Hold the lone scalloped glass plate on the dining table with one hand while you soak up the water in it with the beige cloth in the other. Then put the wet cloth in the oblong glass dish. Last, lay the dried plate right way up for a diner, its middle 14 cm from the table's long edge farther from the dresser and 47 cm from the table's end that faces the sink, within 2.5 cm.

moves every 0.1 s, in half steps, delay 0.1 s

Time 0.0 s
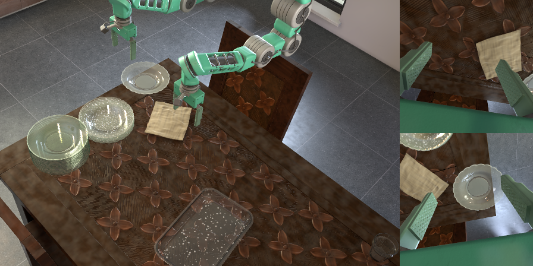C548 R449808631500600500429500570104e506781697 L516817553500600500429500570104e583781614

hold
R500494500 L500494500
R500480500e500480500 L500480500e500482500
R500462500e500464500 L500462500e500464500
R500448500e500450500 L499448498e500452500
R500446500e500448500 L500446500e499448498
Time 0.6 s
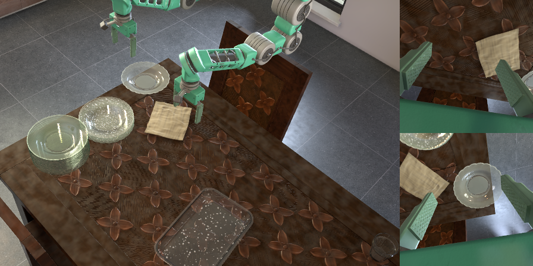C548 R449802631500600500429500570104e506775697 L516811553500600500429500570104e583775614

R500450500e500450500 L500450500e500450500
R500462500e500460500 L500462500e501456502
R500480500e500476500 L500480500e503472500
hold
hold
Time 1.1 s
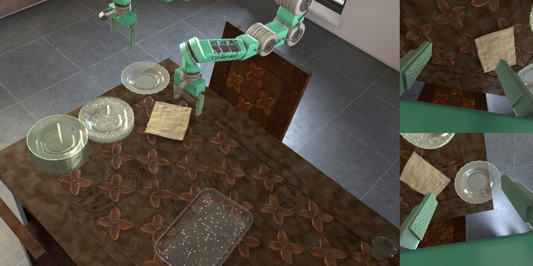C548 R449794631500600500429500570104e506766697 L516803553500600500429500570104e583767614

R500498500
hold
hold
R499510506498500497460 L499508508500504500472
R498524514494498492460e499506506 L495518518500510500500e503520508
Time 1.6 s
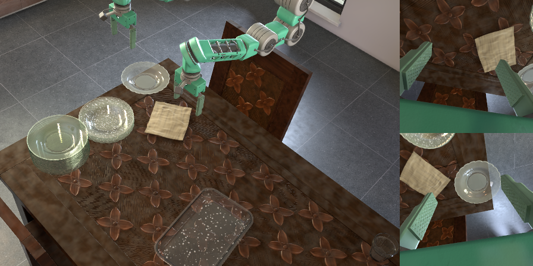C548 R449794631501600499429501570104e506767697 L516803554500600500430500571104e584767614

R497548527489496484460e501504512 L489538532500520500500e503534515
R495564538482494478500 L485552545500526500500
R493580546476494473500 L481566557500534500500
R494586551477492470460 L482574564500538500500
R494588551475492468460 L478576567500540500500
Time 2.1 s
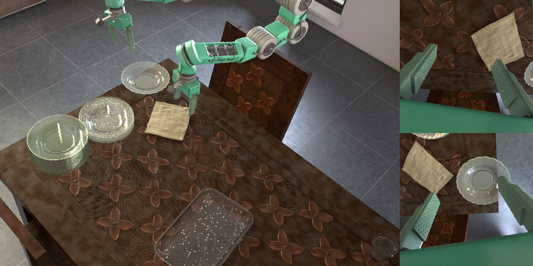C548 R448810640520597486428525565085e507775705 L512817565500600500448500586079e586776620

R492588552475492468460 L477576565500540500500
R492588555475492468460e486550522 L477576565500538500500e509518516
R492588555475492468465 L478576567500538500500
R491584553477492470500 L477574565501538502500
R491582553477492470500 L479574564501540502500
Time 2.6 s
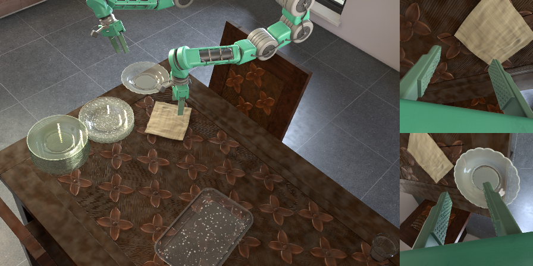C548 R446832653547583469435556551040e503784711 L506835581500600500480500598076e589782626

R492584555475492468500 L479576564500540500500
R492584555475492468500 L479574564500538500500
R490584556477492470500 L479570561501536502500
R487582555479492471500 L482562554501532502500
R490570549482494474500 L488544538500522500500
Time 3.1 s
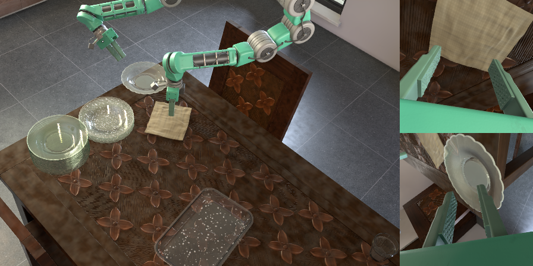C548 R443853667569559458451581533032e487785713 L502853597500600500512500599076e590788630

R491560543482494478500 L492528523500514500500
R492546535486496483500 L494514512500508500500
R494536526491496487500
R496522515494498492500
hold
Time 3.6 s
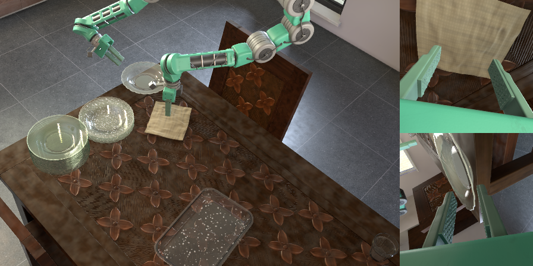C548 R442864675579542455463591521032e468782714 L500857600500600500519500598076e589789631

hold
hold
hold
R505504497501500502500 L498510501
R514508492 L498522501
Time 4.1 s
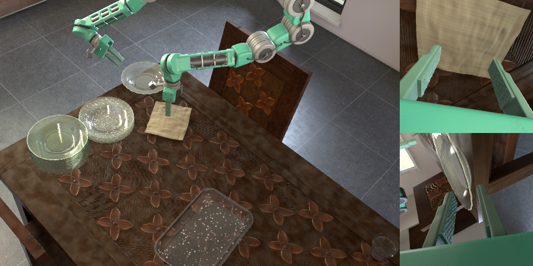C548 R442864675578542455463591521032e469782714 L500858600500600500519500598076e589789631

R528516485 L498542501
R537520479 L497558500
R539522475499500498500 L494564499
R542520473498500497500 L496562501
R540520477497500495500 L496548501
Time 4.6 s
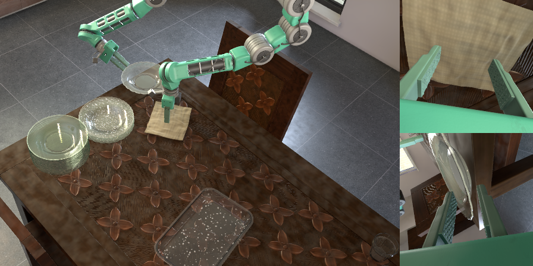C548 R450869670579542455464591521032e477788712 L499871600501600500518500598076e587792630

R537518479 L499534498
R527514486498500497500 L499524498
R518508490 L499516498
R507504495 L500512500
L498508501
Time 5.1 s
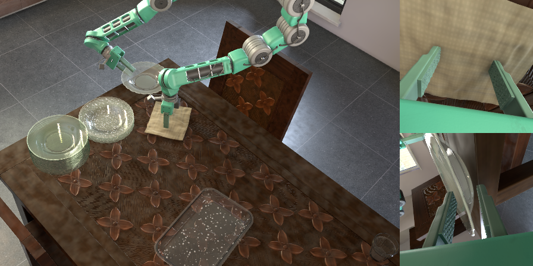C548 R456872666580539454466592519032e481792712 L499877600500600500519500598076e586794630

R500500500 L501508502
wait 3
L503508500500500500490
L503508500500500500490
L504508502500500500490
hold
L503506500500500500490
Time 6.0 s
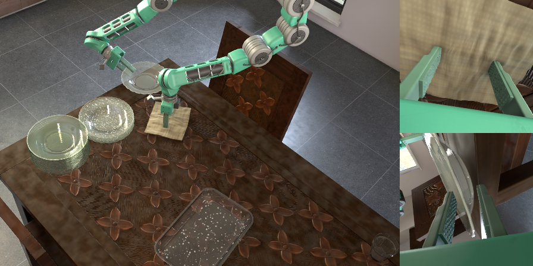C548 R456872666580539454466592519032e481792712 L499877600500600500518500598066e586794630

L503504500500500500490
L501506502500500500490
L501504502500500500490
L500506500500500500490
L500506500500500500490
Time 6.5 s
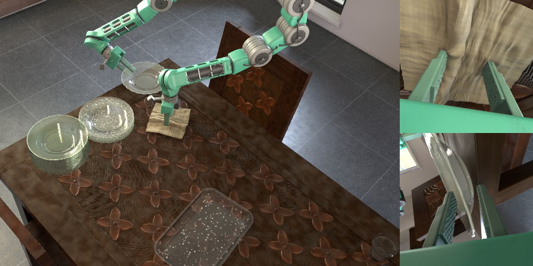C548 R456872666580539454466592519032e481792712 L499878600500600500518500598046e586794630

L500504500500500500490
L501504502500500500490
L500504500500500500490
L500504500500500500470
hold
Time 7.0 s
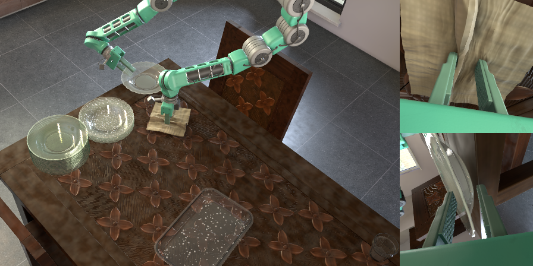C548 R456872666580539454466592519032e481792712 L499879600500600500518500598022e586794630

L500504500
L500506500
L500508500
L500510500
hold
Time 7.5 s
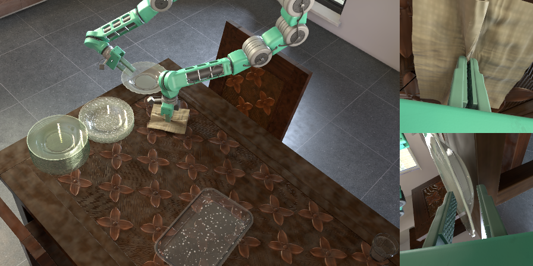C548 R456872666580539454466592519032e481792712 L499880600500600500518500598002e586794630

hold
L503508500
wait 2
R502500499500500500468 L503496500
Re506506501 L503482500
R503502498 L501458502500502500500
R503502498e508510501 L500434500
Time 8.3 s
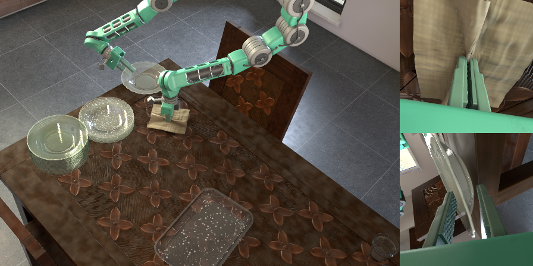C548 R457872666580539454466592519028e482793712 L499877600500600500518500598002e587794630

R503502498e508510501 L500416500
L498408501500502497500
L497406502
R500502500 L496406508500502500500
L491408519500502500500
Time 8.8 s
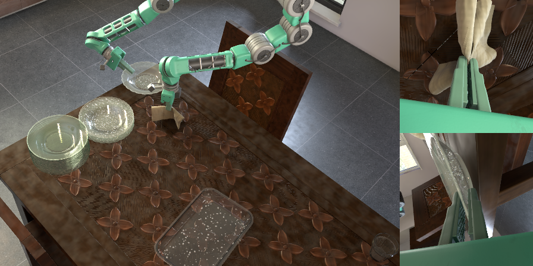C548 R457872666580539454466592518007e482794712 L498856600500600500520500598002e588789631

L488418535502504499500
R501502502 L477432555500506497500
L471448574499510498500e482478513
L467466592500512500500e480482517
L462480602500512500500e477488519
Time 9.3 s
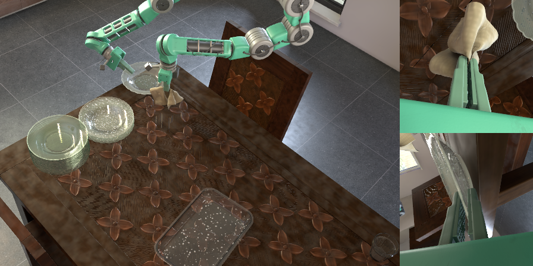C548 R457872666580538454466592518007e482793712 L494839613500600499526501597002e585784633

L460492606502512499500e471492521
L459496609502510499500e467492523
L460500606503510500500
L460504606501512502500
L463512597501512502500
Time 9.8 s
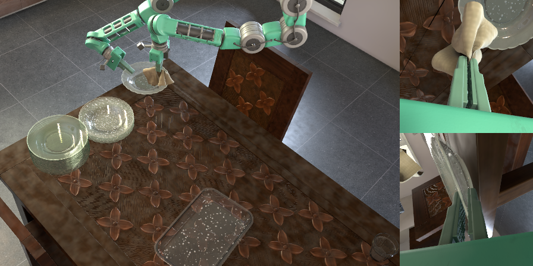C548 R457872666580538454466592518007e482794712 L484837639501600500534500594002e576782639

L469524585500510500500
L478542562
L484554540
L492562520
L496564508
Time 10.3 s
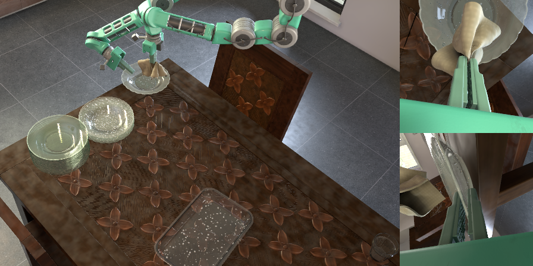C548 R457872666580538454466592518007e482793712 L477846655501600499540500592002e570784644

L493562505
L492558506
L487550506
L485546506
L480540509
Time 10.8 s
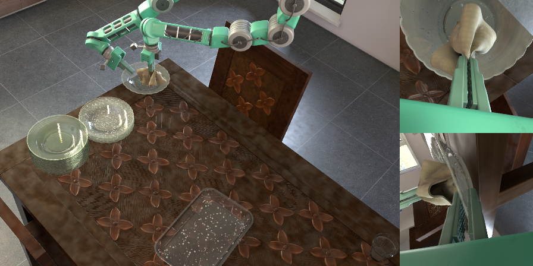C548 R457872666580538454466592518007e482793712 L475860657501600500539500592002e567786645

L477534509
L476530512
L474526511
L473522514
L473522514
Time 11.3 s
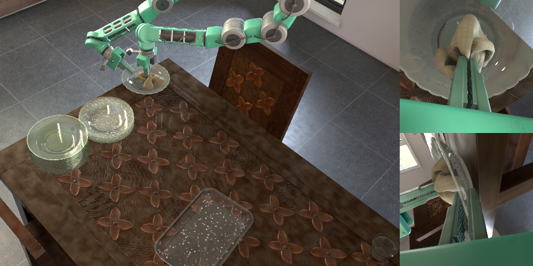C548 R457872666580538454466592518007e482793712 L469868660501600500539500592002e559784646

L476522514
L477520516
L481518518
L487516519
L494514523
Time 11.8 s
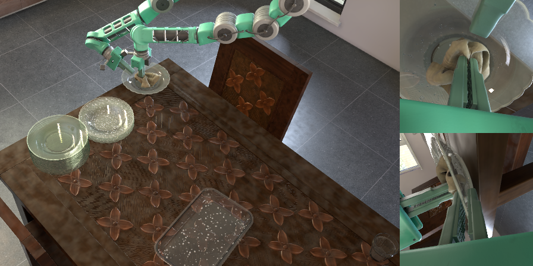C548 R457872666580538454466592518007e482793712 L464873663501600500539500592002e551780649

L500508524
L510502525
L518500522e516510506
L521498519e522512504
Re504506499 L519498516e521512502
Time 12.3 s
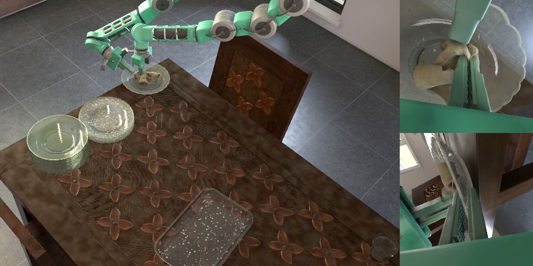C548 R457872666580538454466592518007e482793712 L465875669501600500539500592002e553781651

L514498510e517510500
L512500504e512508499
Le506502498
hold
hold
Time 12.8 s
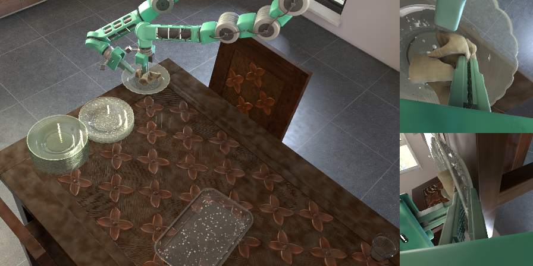C548 R457872666580538454466592518007e483794712 L468874671501600500539500592002e556782651

hold
hold
hold
L506500501
L510500500
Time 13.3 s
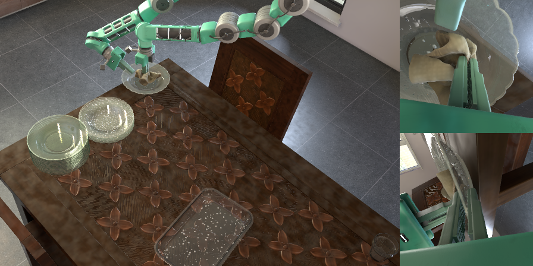C548 R457872666580538454466592518007e482794712 L468874671501600500539500592002e556783651

L519502499
L525502497
L531502493
L532500487
L532500483
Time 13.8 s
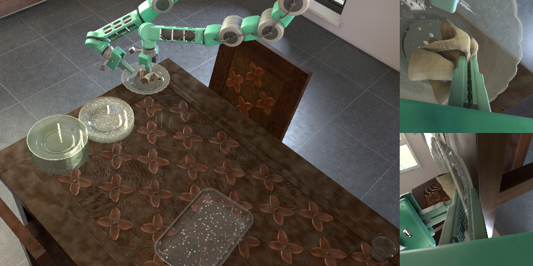C548 R457872666580538454466592518007e482794712 L474874670500600500540500592002e563787649

L528498478
L524500476
L519500472
L514500468
Re503504500 L510500466e514500488
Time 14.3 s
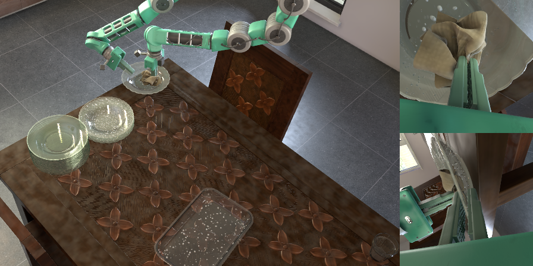C548 R457872666580538454466592518007e482794712 L480874664501600500540500592002e570791646

Re504506499 L505502465e508496487
L500502466500502500500
L493502466
L487500468
L481500469
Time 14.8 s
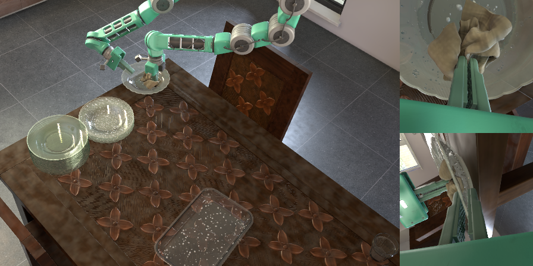C548 R457872666580538454466592518007e483794712 L480874655501600500540500592002e570790643

L479500471
L474498477
L472498481
L468498486
L467500491
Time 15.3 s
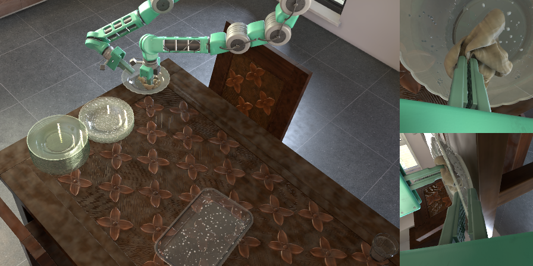C548 R457872666580538454466592518007e483794712 L474874649501600500540500592002e564787642

L466502497
L466502500
L466500507
L468500513
L469500519
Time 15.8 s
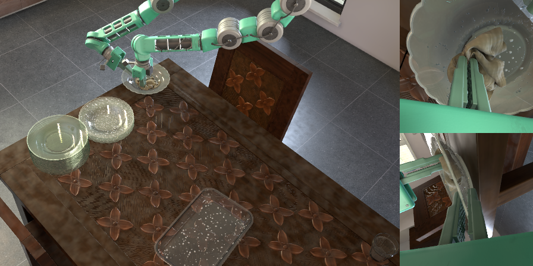C548 R457872666580538454466592518007e483794712 L465874649501600500540500592002e553781643

L473500521
L477498526e472484512
Re500498500 L482498530e478492513
L489500532
L494500533
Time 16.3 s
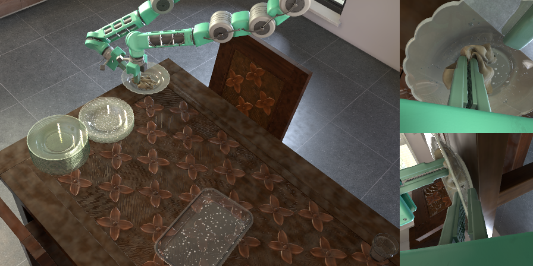C548 R457872666580538454466592518007e483794712 L459874655501600500540500592002e546777646

L503502532
L511500529
L510488525
L510474518
L507458510
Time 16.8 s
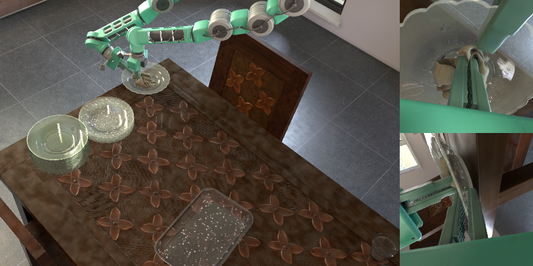C548 R457872666580538454466592518007e483794712 L460873662500600500540500592002e549779649

L505450504
L503446500
L503446498
L508462497
L511484495
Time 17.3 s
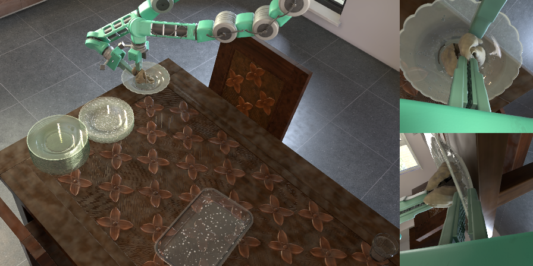C548 R457872666580538454466592518007e483794712 L461861663500600500540500592002e553780648

L517510493
L520526491
L523536491
L525534490
L526530489
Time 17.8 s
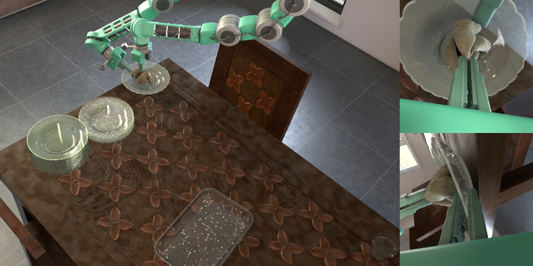C548 R457872666580538454466592518007e483794712 L466865661501600500540500592002e558784647

L528526488
L531524488
L530524487
L527520483
L526518482
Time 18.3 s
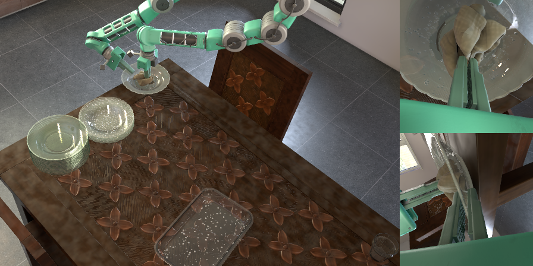C548 R457872666580538454466592518007e483794712 L473871658500600500540500592002e565790645

L522516479
L518514477
L508510477
L499506478
L488504479
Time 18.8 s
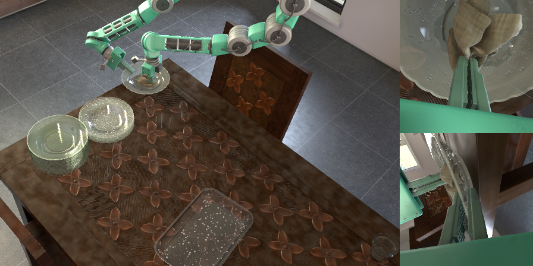C548 R457872666580538454466592518007e483794712 L477874652500600500540500592002e569792643

L481502479
L476498483
L476498490
L481500494
L488500496
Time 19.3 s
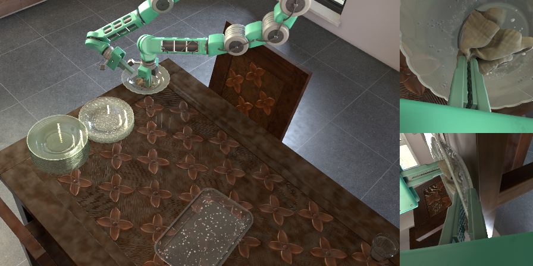C548 R457872666580538454466592518007e483794712 L472874648501600500540500592002e563789642

L494502499
L497500500
hold
hold
hold
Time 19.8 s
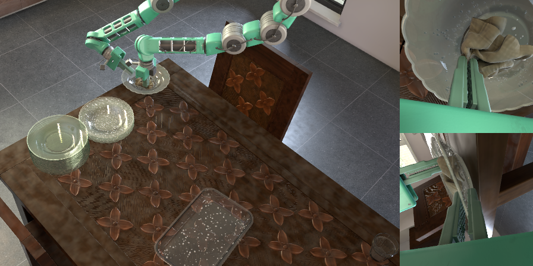C548 R457872666580538454466592518007e483794712 L471874648501600500540500592002e562789642

hold
hold
hold
L496500501
L491500501
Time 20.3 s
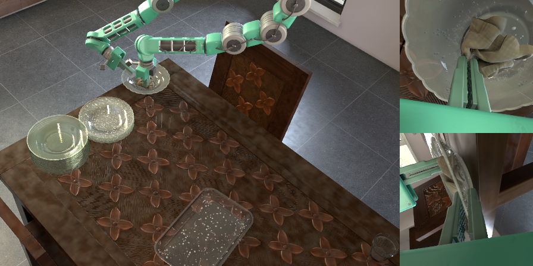C548 R457872666580538454466592518007e483794712 L471874648501600500540500592002e562789642

L482502503
L476502504
L470500509
L469500512
L471500518
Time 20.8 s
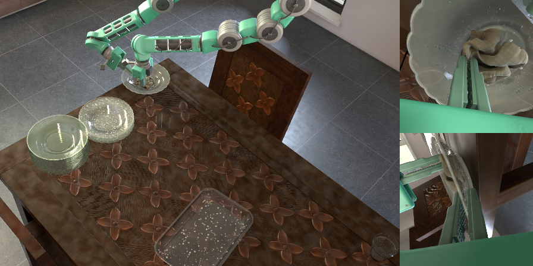C548 R457872666580538454466592518007e483794712 L465875649501600500540500592002e554784643

L472498522
L477498526
L481500528
L489502530
L495502531
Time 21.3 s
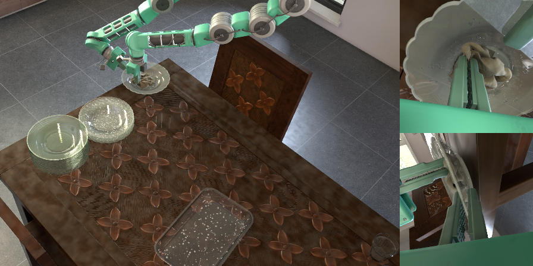C548 R457872666580538454466592518007e483794712 L459874655501600500540500592002e547778646

L503504532
L507504531
L512504531
L516504530
L518502529
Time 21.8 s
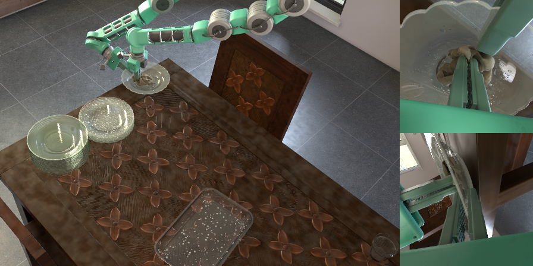C548 R457872666580538454466592518007e483794712 L460875663501600500540500592002e548779649

L520500528e519512509
L520500528e520512508
Re500500500 L520500525e522512507
L524502520
L526500513
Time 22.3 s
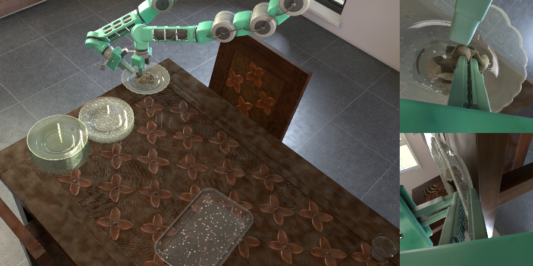C548 R457872666580538454466592518007e482793712 L465875669500600500540500592002e553782651

L529504507
L532504500
L530504494
L528504488
L525506483
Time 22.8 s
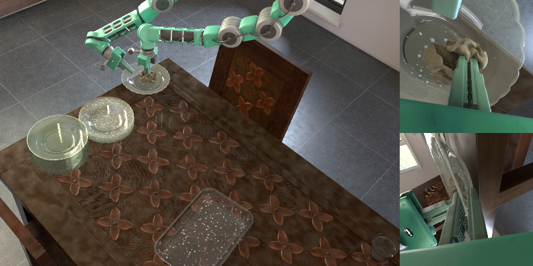C548 R457872666580538454466592518007e482793712 L472876670500600500540500592002e562789649

L522504479
L520504476
L516504474
L513506474
L505504472
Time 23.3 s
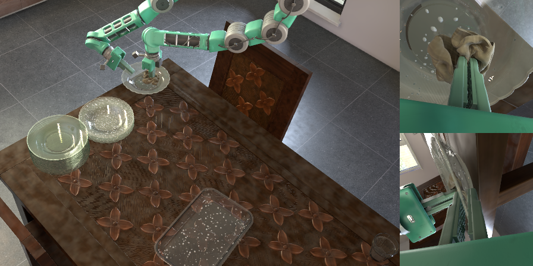C548 R457872666580538454466592518007e482793712 L477877664500600500540500592002e567792647

L501504470
L497502471500500500500
L492502474
L486502476
L482502481
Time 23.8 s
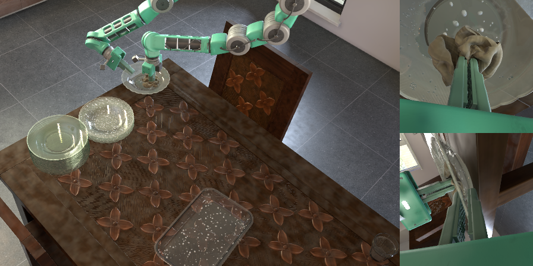C548 R457872666580538454466592518007e482793712 L476877657501600500540500592002e567792644

L480502485
L478502489
L478502493
L483500497
L490502500
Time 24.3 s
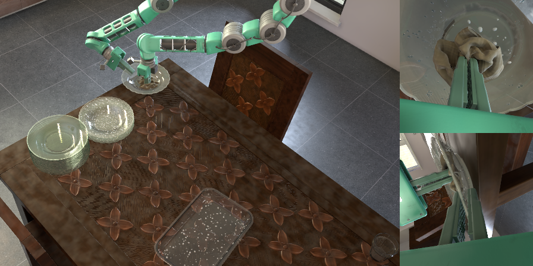C548 R457872666580538454466592518007e482793712 L471877654501600500540500592002e561789644

L494502502
hold
hold
hold
hold
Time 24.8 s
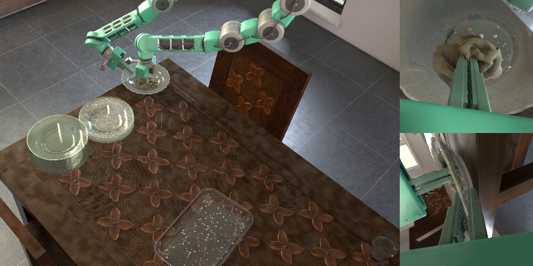C548 R457872666580538454466592518007e482793712 L470877654501600500540500592002e560788644

hold
hold
L501492502
R500500500 L501478502
R500498500 L500456500
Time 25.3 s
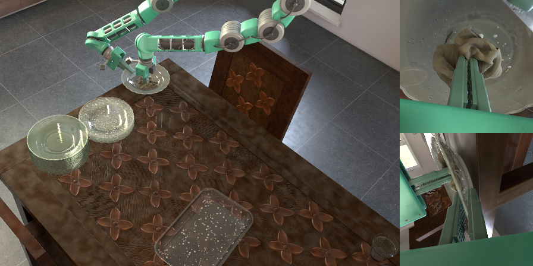C548 R457872666580538454466592518007e482793712 L470876654500600500540500592002e561788644

R502496499 L498436501
R502492499503500500500 L500420500
R502490499503500500500 L500410500
R502488499501500502500 L499406498
R500484497 L500406497
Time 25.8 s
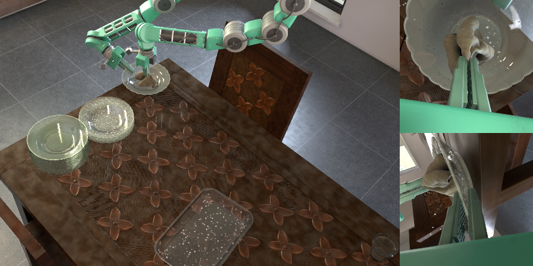C548 R458871666579541455465591521007e486794712 L470858654500600500540500592002e564787644

R500482497500500500500 L504408492
R500480497 L510410483
R503482498 L518418470499498498500
R503482498 L529432458499496498500
R503482498499500498500 L539448444502494499500
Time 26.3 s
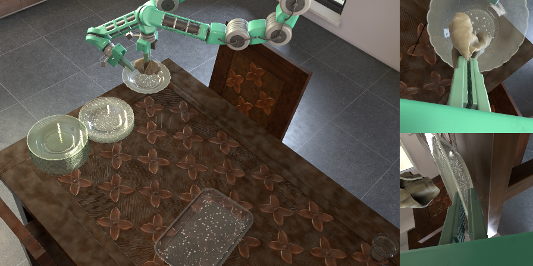C548 R458867665579543455463590521007e489794713 L473836650500600500539500592002e567784642

R502482496500500500500 L546462436502492499500
R502482496 L552476427499490498500
R503484498500500500500 L552484424499490498500
R502484499500500500500 L552490424499490498500
R503484498500500500500 L554490423499492498500
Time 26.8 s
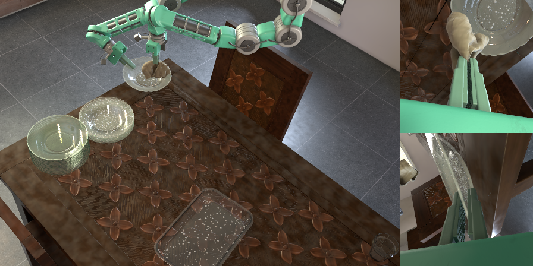C548 R459863665578544456462590522007e492793713 L484829634500600501532499595002e578786637

R502486496 L554492423499492498500
R500488497 L552492424500492500500
R500490497499500498500 L548492430500492500500
R502492499 L542492439500492500500
R502494499 L532494455
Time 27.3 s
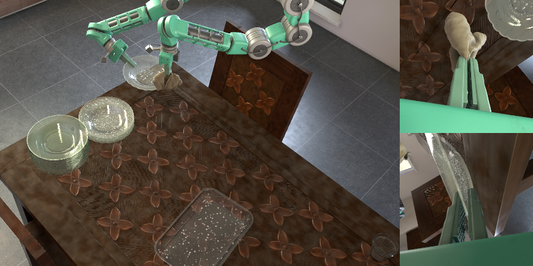C548 R459861664578545456461589523007e494793713 L497826615500600501525499597002e588787633

L521498471499496498500
L510498486
hold
hold
R500498500
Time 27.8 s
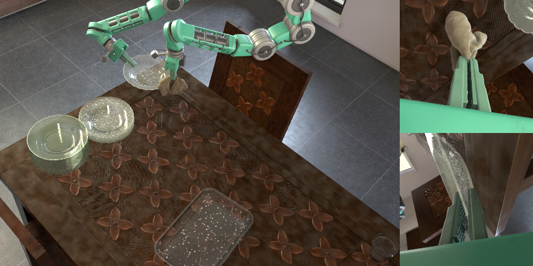C548 R459860664578545456461589523007e494793713 L501826610501600500523500597002e589787633

hold
hold
B500501500
B504508500
B509520500
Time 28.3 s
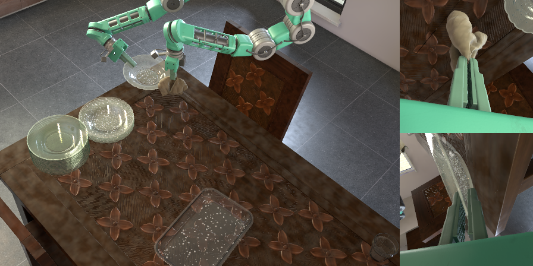C548 R459860664578545456461589523007e494792712 L501826610501600500523500597002e590787632

B516533500
B521544500
B523550500
B524552500
B522549501
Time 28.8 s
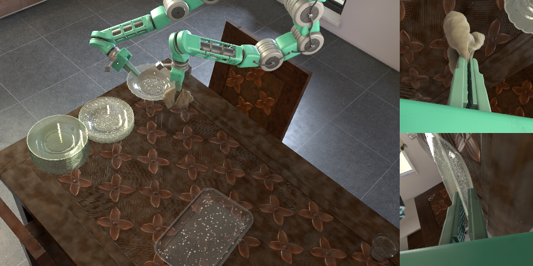C548 R468860642578545456461589523007e503792688 L509826588501600500523500597002e599787607

B518540501
B513529500
B507514500
hold
hold
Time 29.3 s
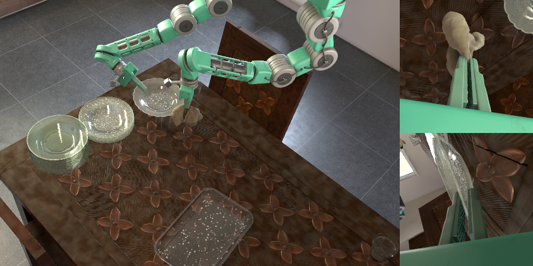C548 R474860624578545456461589522007e508793674 L516826570501600500523500597002e604787594

hold
hold
hold
hold
R498498501
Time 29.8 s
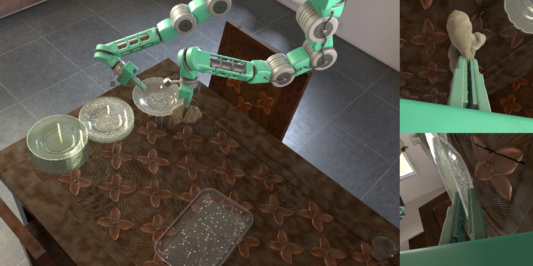C548 R474860625578545456461589523007e508793674 L516826571501600500523500597002e604787594

hold
hold
hold
hold
hold
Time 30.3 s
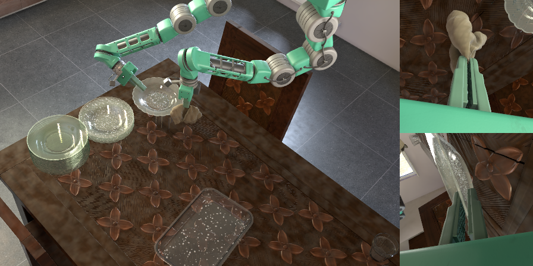C548 R474860626578545456461589523007e508792674 L516826571501600500523500597002e604787594

hold
hold
hold
hold
hold
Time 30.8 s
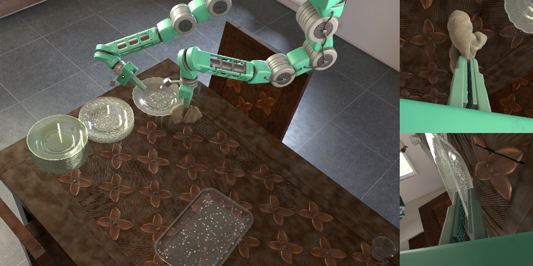C548 R474860625578545456461589523007e508792674 L516826571501600500523500597002e604787594

hold
hold
hold
hold
hold
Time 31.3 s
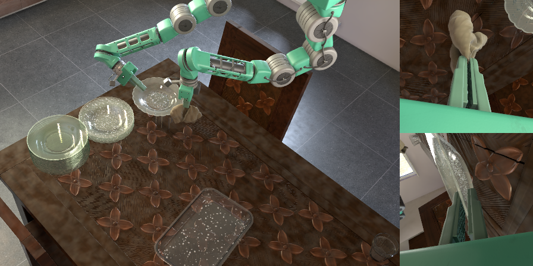C548 R474860625578545456461589523007e508792674 L516826571501600500523500597002e604787594

hold
hold
hold
hold
hold
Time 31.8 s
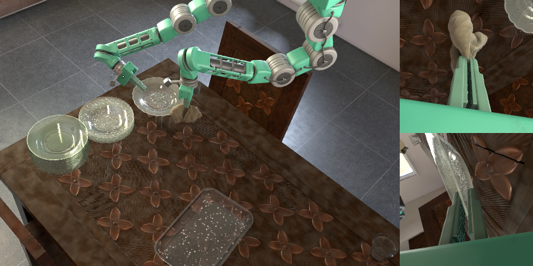C548 R474860625578545456461589523007e508792674 L516826571501600500523500597002e604787594

hold
hold
hold
hold
hold
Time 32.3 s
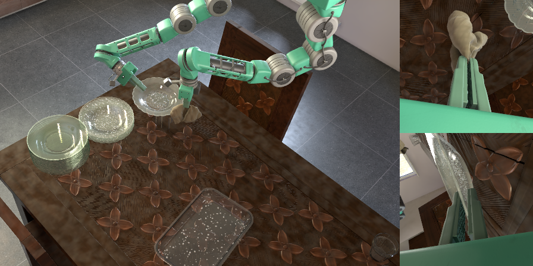C548 R474860625578545456461589523007e508792674 L516826571501600500523500597002e604787594

hold
hold
hold
hold
hold
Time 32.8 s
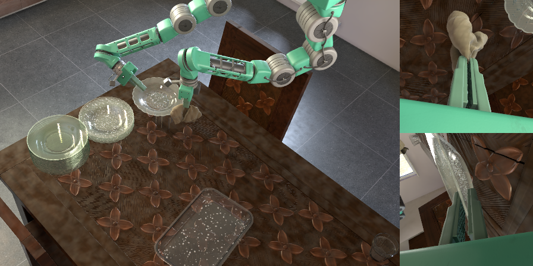C548 R474860625578545456461589523007e508792674 L516826571501600500523500597002e604787594

hold
hold
hold
hold
hold
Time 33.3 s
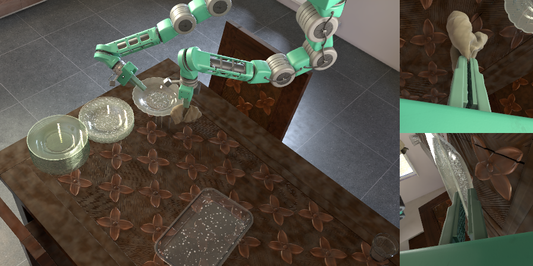C548 R474860625578545456461589523007e508792674 L516826571501600500523500597002e604787594

hold
hold
hold
hold
hold
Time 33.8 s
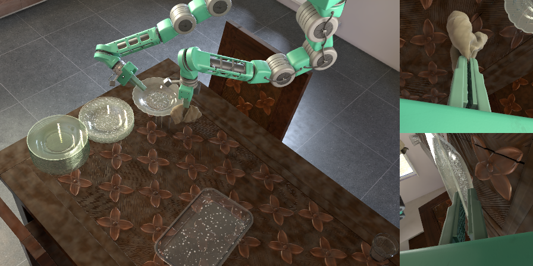C548 R474860625578545456461589523007e508792674 L516826571501600500523500597002e604787594

hold
hold
hold
hold
hold
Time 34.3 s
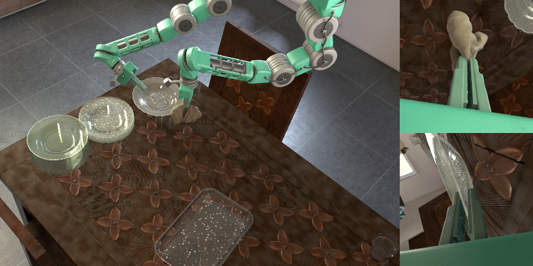C548 R474860625578545456461589523007e508792674 L516826571501600500523500597002e604787594

hold
hold
L502500486500496500500
L507500471498492501500
L510502444498486501500
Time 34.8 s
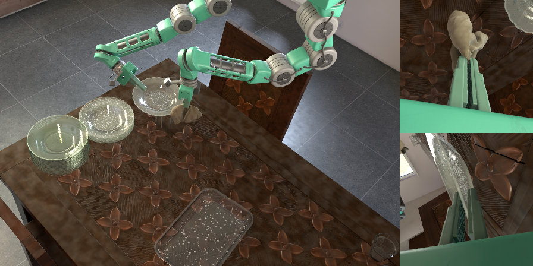C548 R474860626578545456461589523007e508792674 L516826569501600500521500598002e604787594

L517504423498480504500
L519504401498476504500
L523504389496472505500
L524504384495470503500
L524504384495470503500
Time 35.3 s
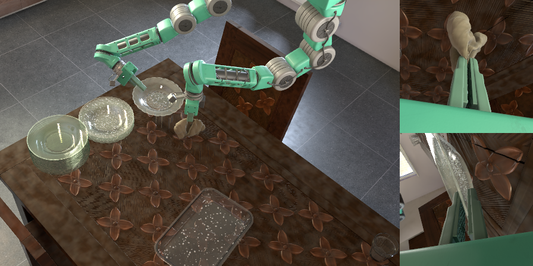C548 R474860626578545456461589523007e508792674 L521827548498600498502502600002e604789588

L524504384495472503500
L524504384496472505500
L525506385496470505500
L525504385495470506500e489494459
L523504386493470505500e487488458
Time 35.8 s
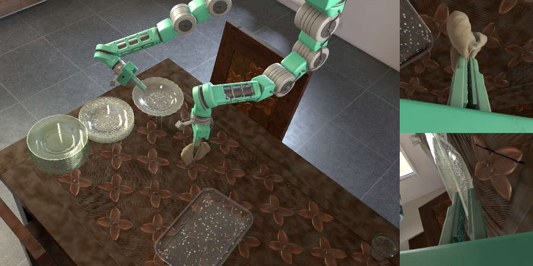C548 R474860625578545456461589523007e508792674 L527828519495600495477504597002e601788579

L525504385495470503500
L524504384495470503500
L524504384496472505500
L524506384496472505500
L525508385496470505500
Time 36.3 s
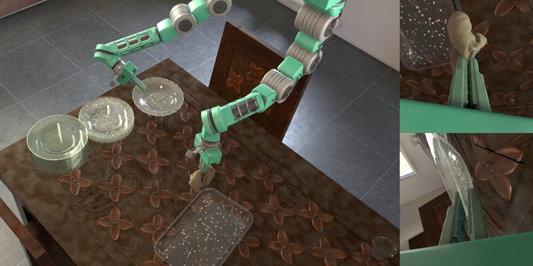C548 R474860626578545456461589523007e508792674 L533829490494599490454506589002e597784565

L523512389495468506500
L521520397493468505500
L519536411495472503500
L514550429497480502500
L509564450497490502500
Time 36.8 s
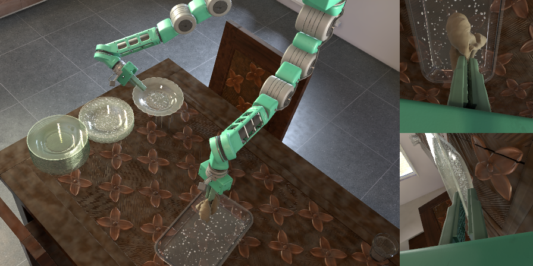C548 R474860625578545456461589523007e508792674 L539835465493599486433506574002e594779552

L504572468
L503580483
L501580494
L498582501
L498580501
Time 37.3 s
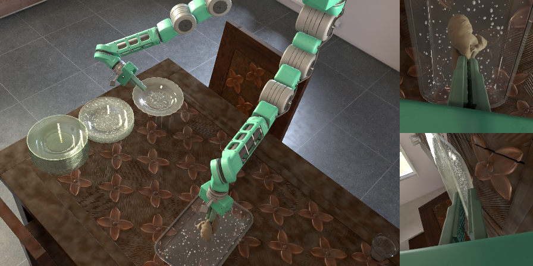C548 R474860625578545456461589523007e508792674 L540853458493599485431507572002e594780548

L498574501
L498566501
L498548501
L500532500
L499514498
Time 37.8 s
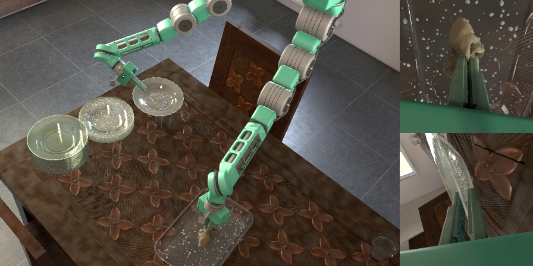C548 R474860626578545456461589523007e508792674 L540869459493599484431507572002e592779545

hold
L500500500
hold
hold
L500500500500500500534
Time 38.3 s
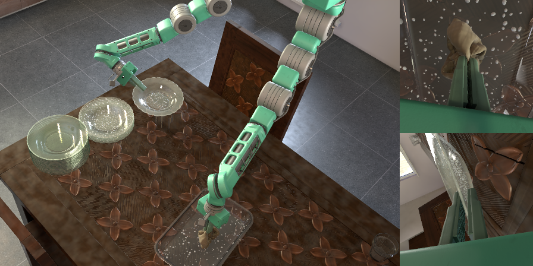C548 R474860626578545456461589523007e508792674 L540870459493598484431507572002e592779545

hold
hold
hold
hold
hold
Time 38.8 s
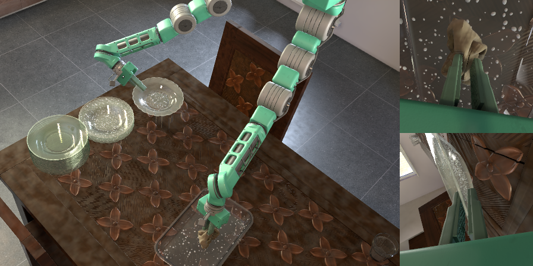C548 R474860625578545456461589523007e508792674 L540870459493598484431507572023e592779545

hold
hold
hold
hold
R513498494499496498500 L498490501
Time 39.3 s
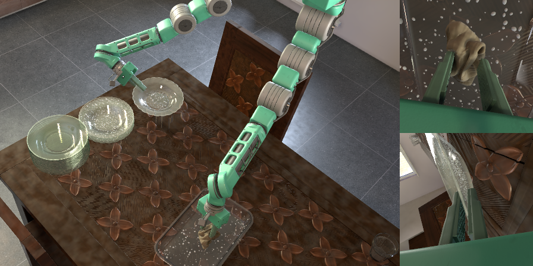C548 R474860625578545456461589523007e508792674 L540870459493598484431507572036e592779545

R527498486499490498500 L498474501
R553498475498480497500 L501450502
R575498465498472497500 L502428503
R592498457498466497500 L503412505
R602498453499464498500 L503406508
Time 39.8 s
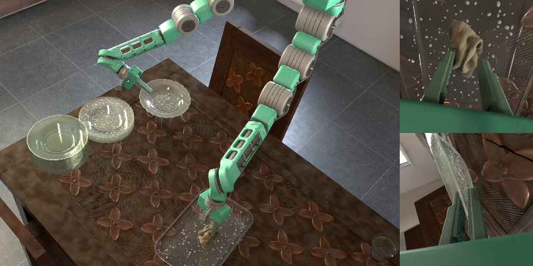C548 R485860620583545468458589516007e513791671 L540859459493598484431507572036e594782549

R605498451498462497500 L503408508
R603498452498462497500 L502418506
R603498452499462496500 L502438503
R603496452500462497500 L501458502e500484500
R603496452499464498500 L501480502e499486498
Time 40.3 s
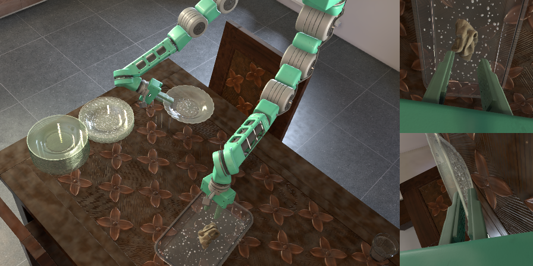C548 R511860609589545497455589502007e521790664 L541840461493598484431507572036e595780551

R600498455499466498500
R593504459499466496500
R584508463499466496500
R564518470499476496500
R546528475499488496500
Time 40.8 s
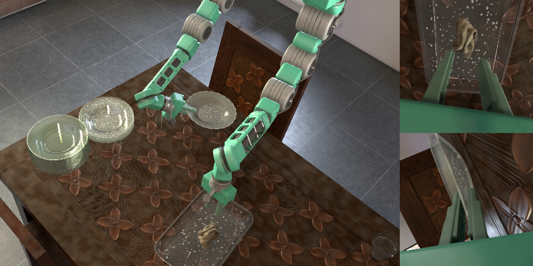C548 R534862599586545524457589487007e525792655 L541838461493598484431507572036e595779551

R527534486501496494500
R514534492
R504528495
R502522499
R500516500
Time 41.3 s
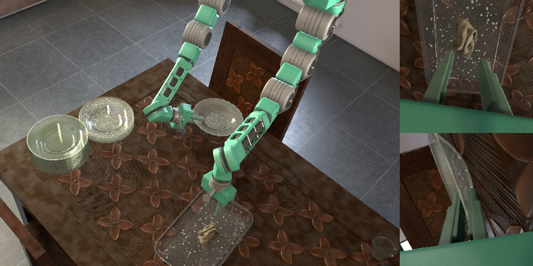C548 R540870596586544527459590486007e525796651 L541838461493598484431507572036e595779551

R500510500
hold
hold
hold
R500498500499500498500
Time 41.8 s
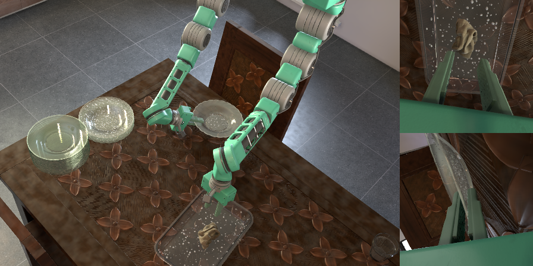C548 R540871596587541527461591486007e524795650 L541838461493598484431507572036e595779551

hold
hold
hold
R500500500501500502516
R500502500502500503500
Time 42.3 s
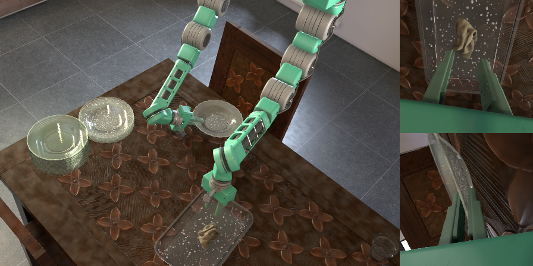C548 R540871596587541527461591486007e524795650 L541838461493598484431507572036e595779551

R498502501502500506500
hold
hold
hold
hold
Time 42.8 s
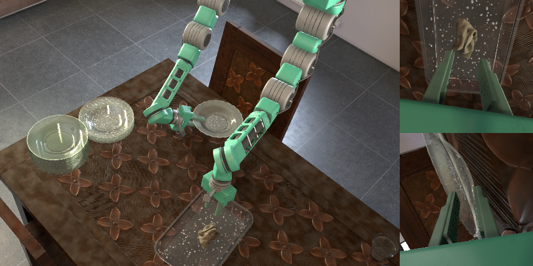C548 R540871596586544527459590487023e524796651 L541838461493599484431507572036e595779551

hold
R493500497
R485498496
R469496490
R456492487
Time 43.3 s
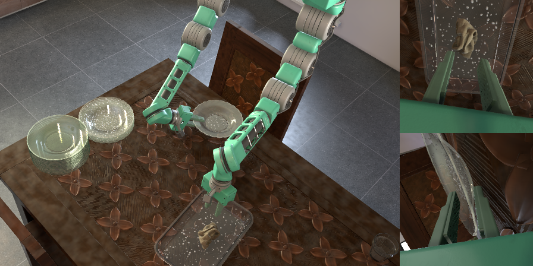C548 R538871596586543527459590487023e522795649 L541838461493598484431507572036e595779551

R446488482
R443482481500500503500
R447468483497500509500
R454454486494498519500
R466442490492498527500
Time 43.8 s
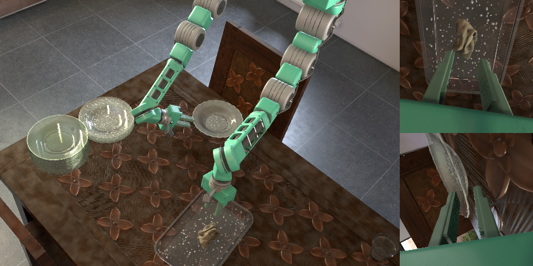C548 R525866591584547526455588485023e517789645 L541838461493598484431507572036e595779551

R474438491491500529500
R482448495494500523500
R488462496496500515500
hold
R499494498
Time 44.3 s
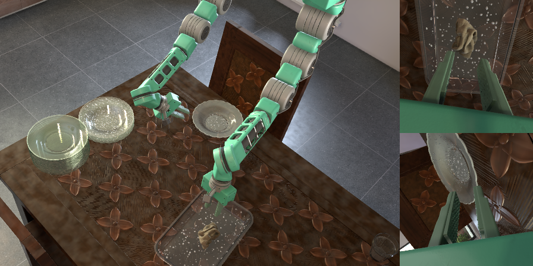C548 R520854590573564523439577481023e522786652 L541838461493599484431507572036e595779551

hold
R500498500500500500500
hold
hold
hold
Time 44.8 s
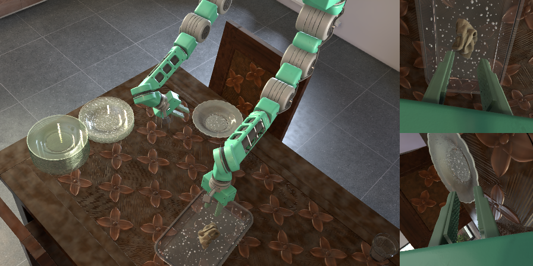C548 R519853590573564523439577481023e522786652 L541838461493598484431507572036e595779551

hold
hold
hold
hold
hold
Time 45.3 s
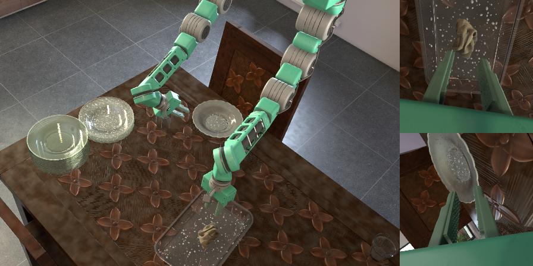C548 R520853590573564523439577481023e522786652 L541838461493598484431507572036e595779551

hold
hold
hold
hold
hold
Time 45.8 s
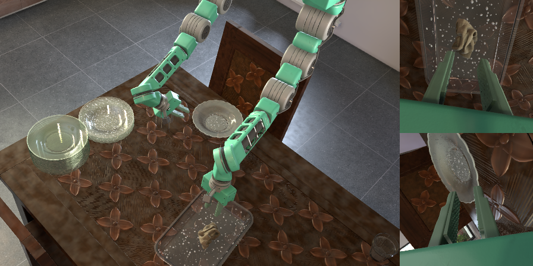C548 R520853590573564523439577481023e522786652 L541838461493598484431507572036e595779551

hold
hold
hold
hold
hold
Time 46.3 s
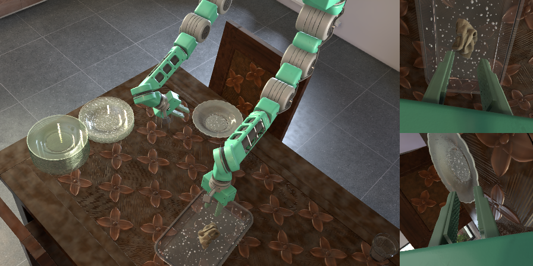C548 R520853590573564523439577481023e522786652 L541838461493598484431507572036e595779551

done
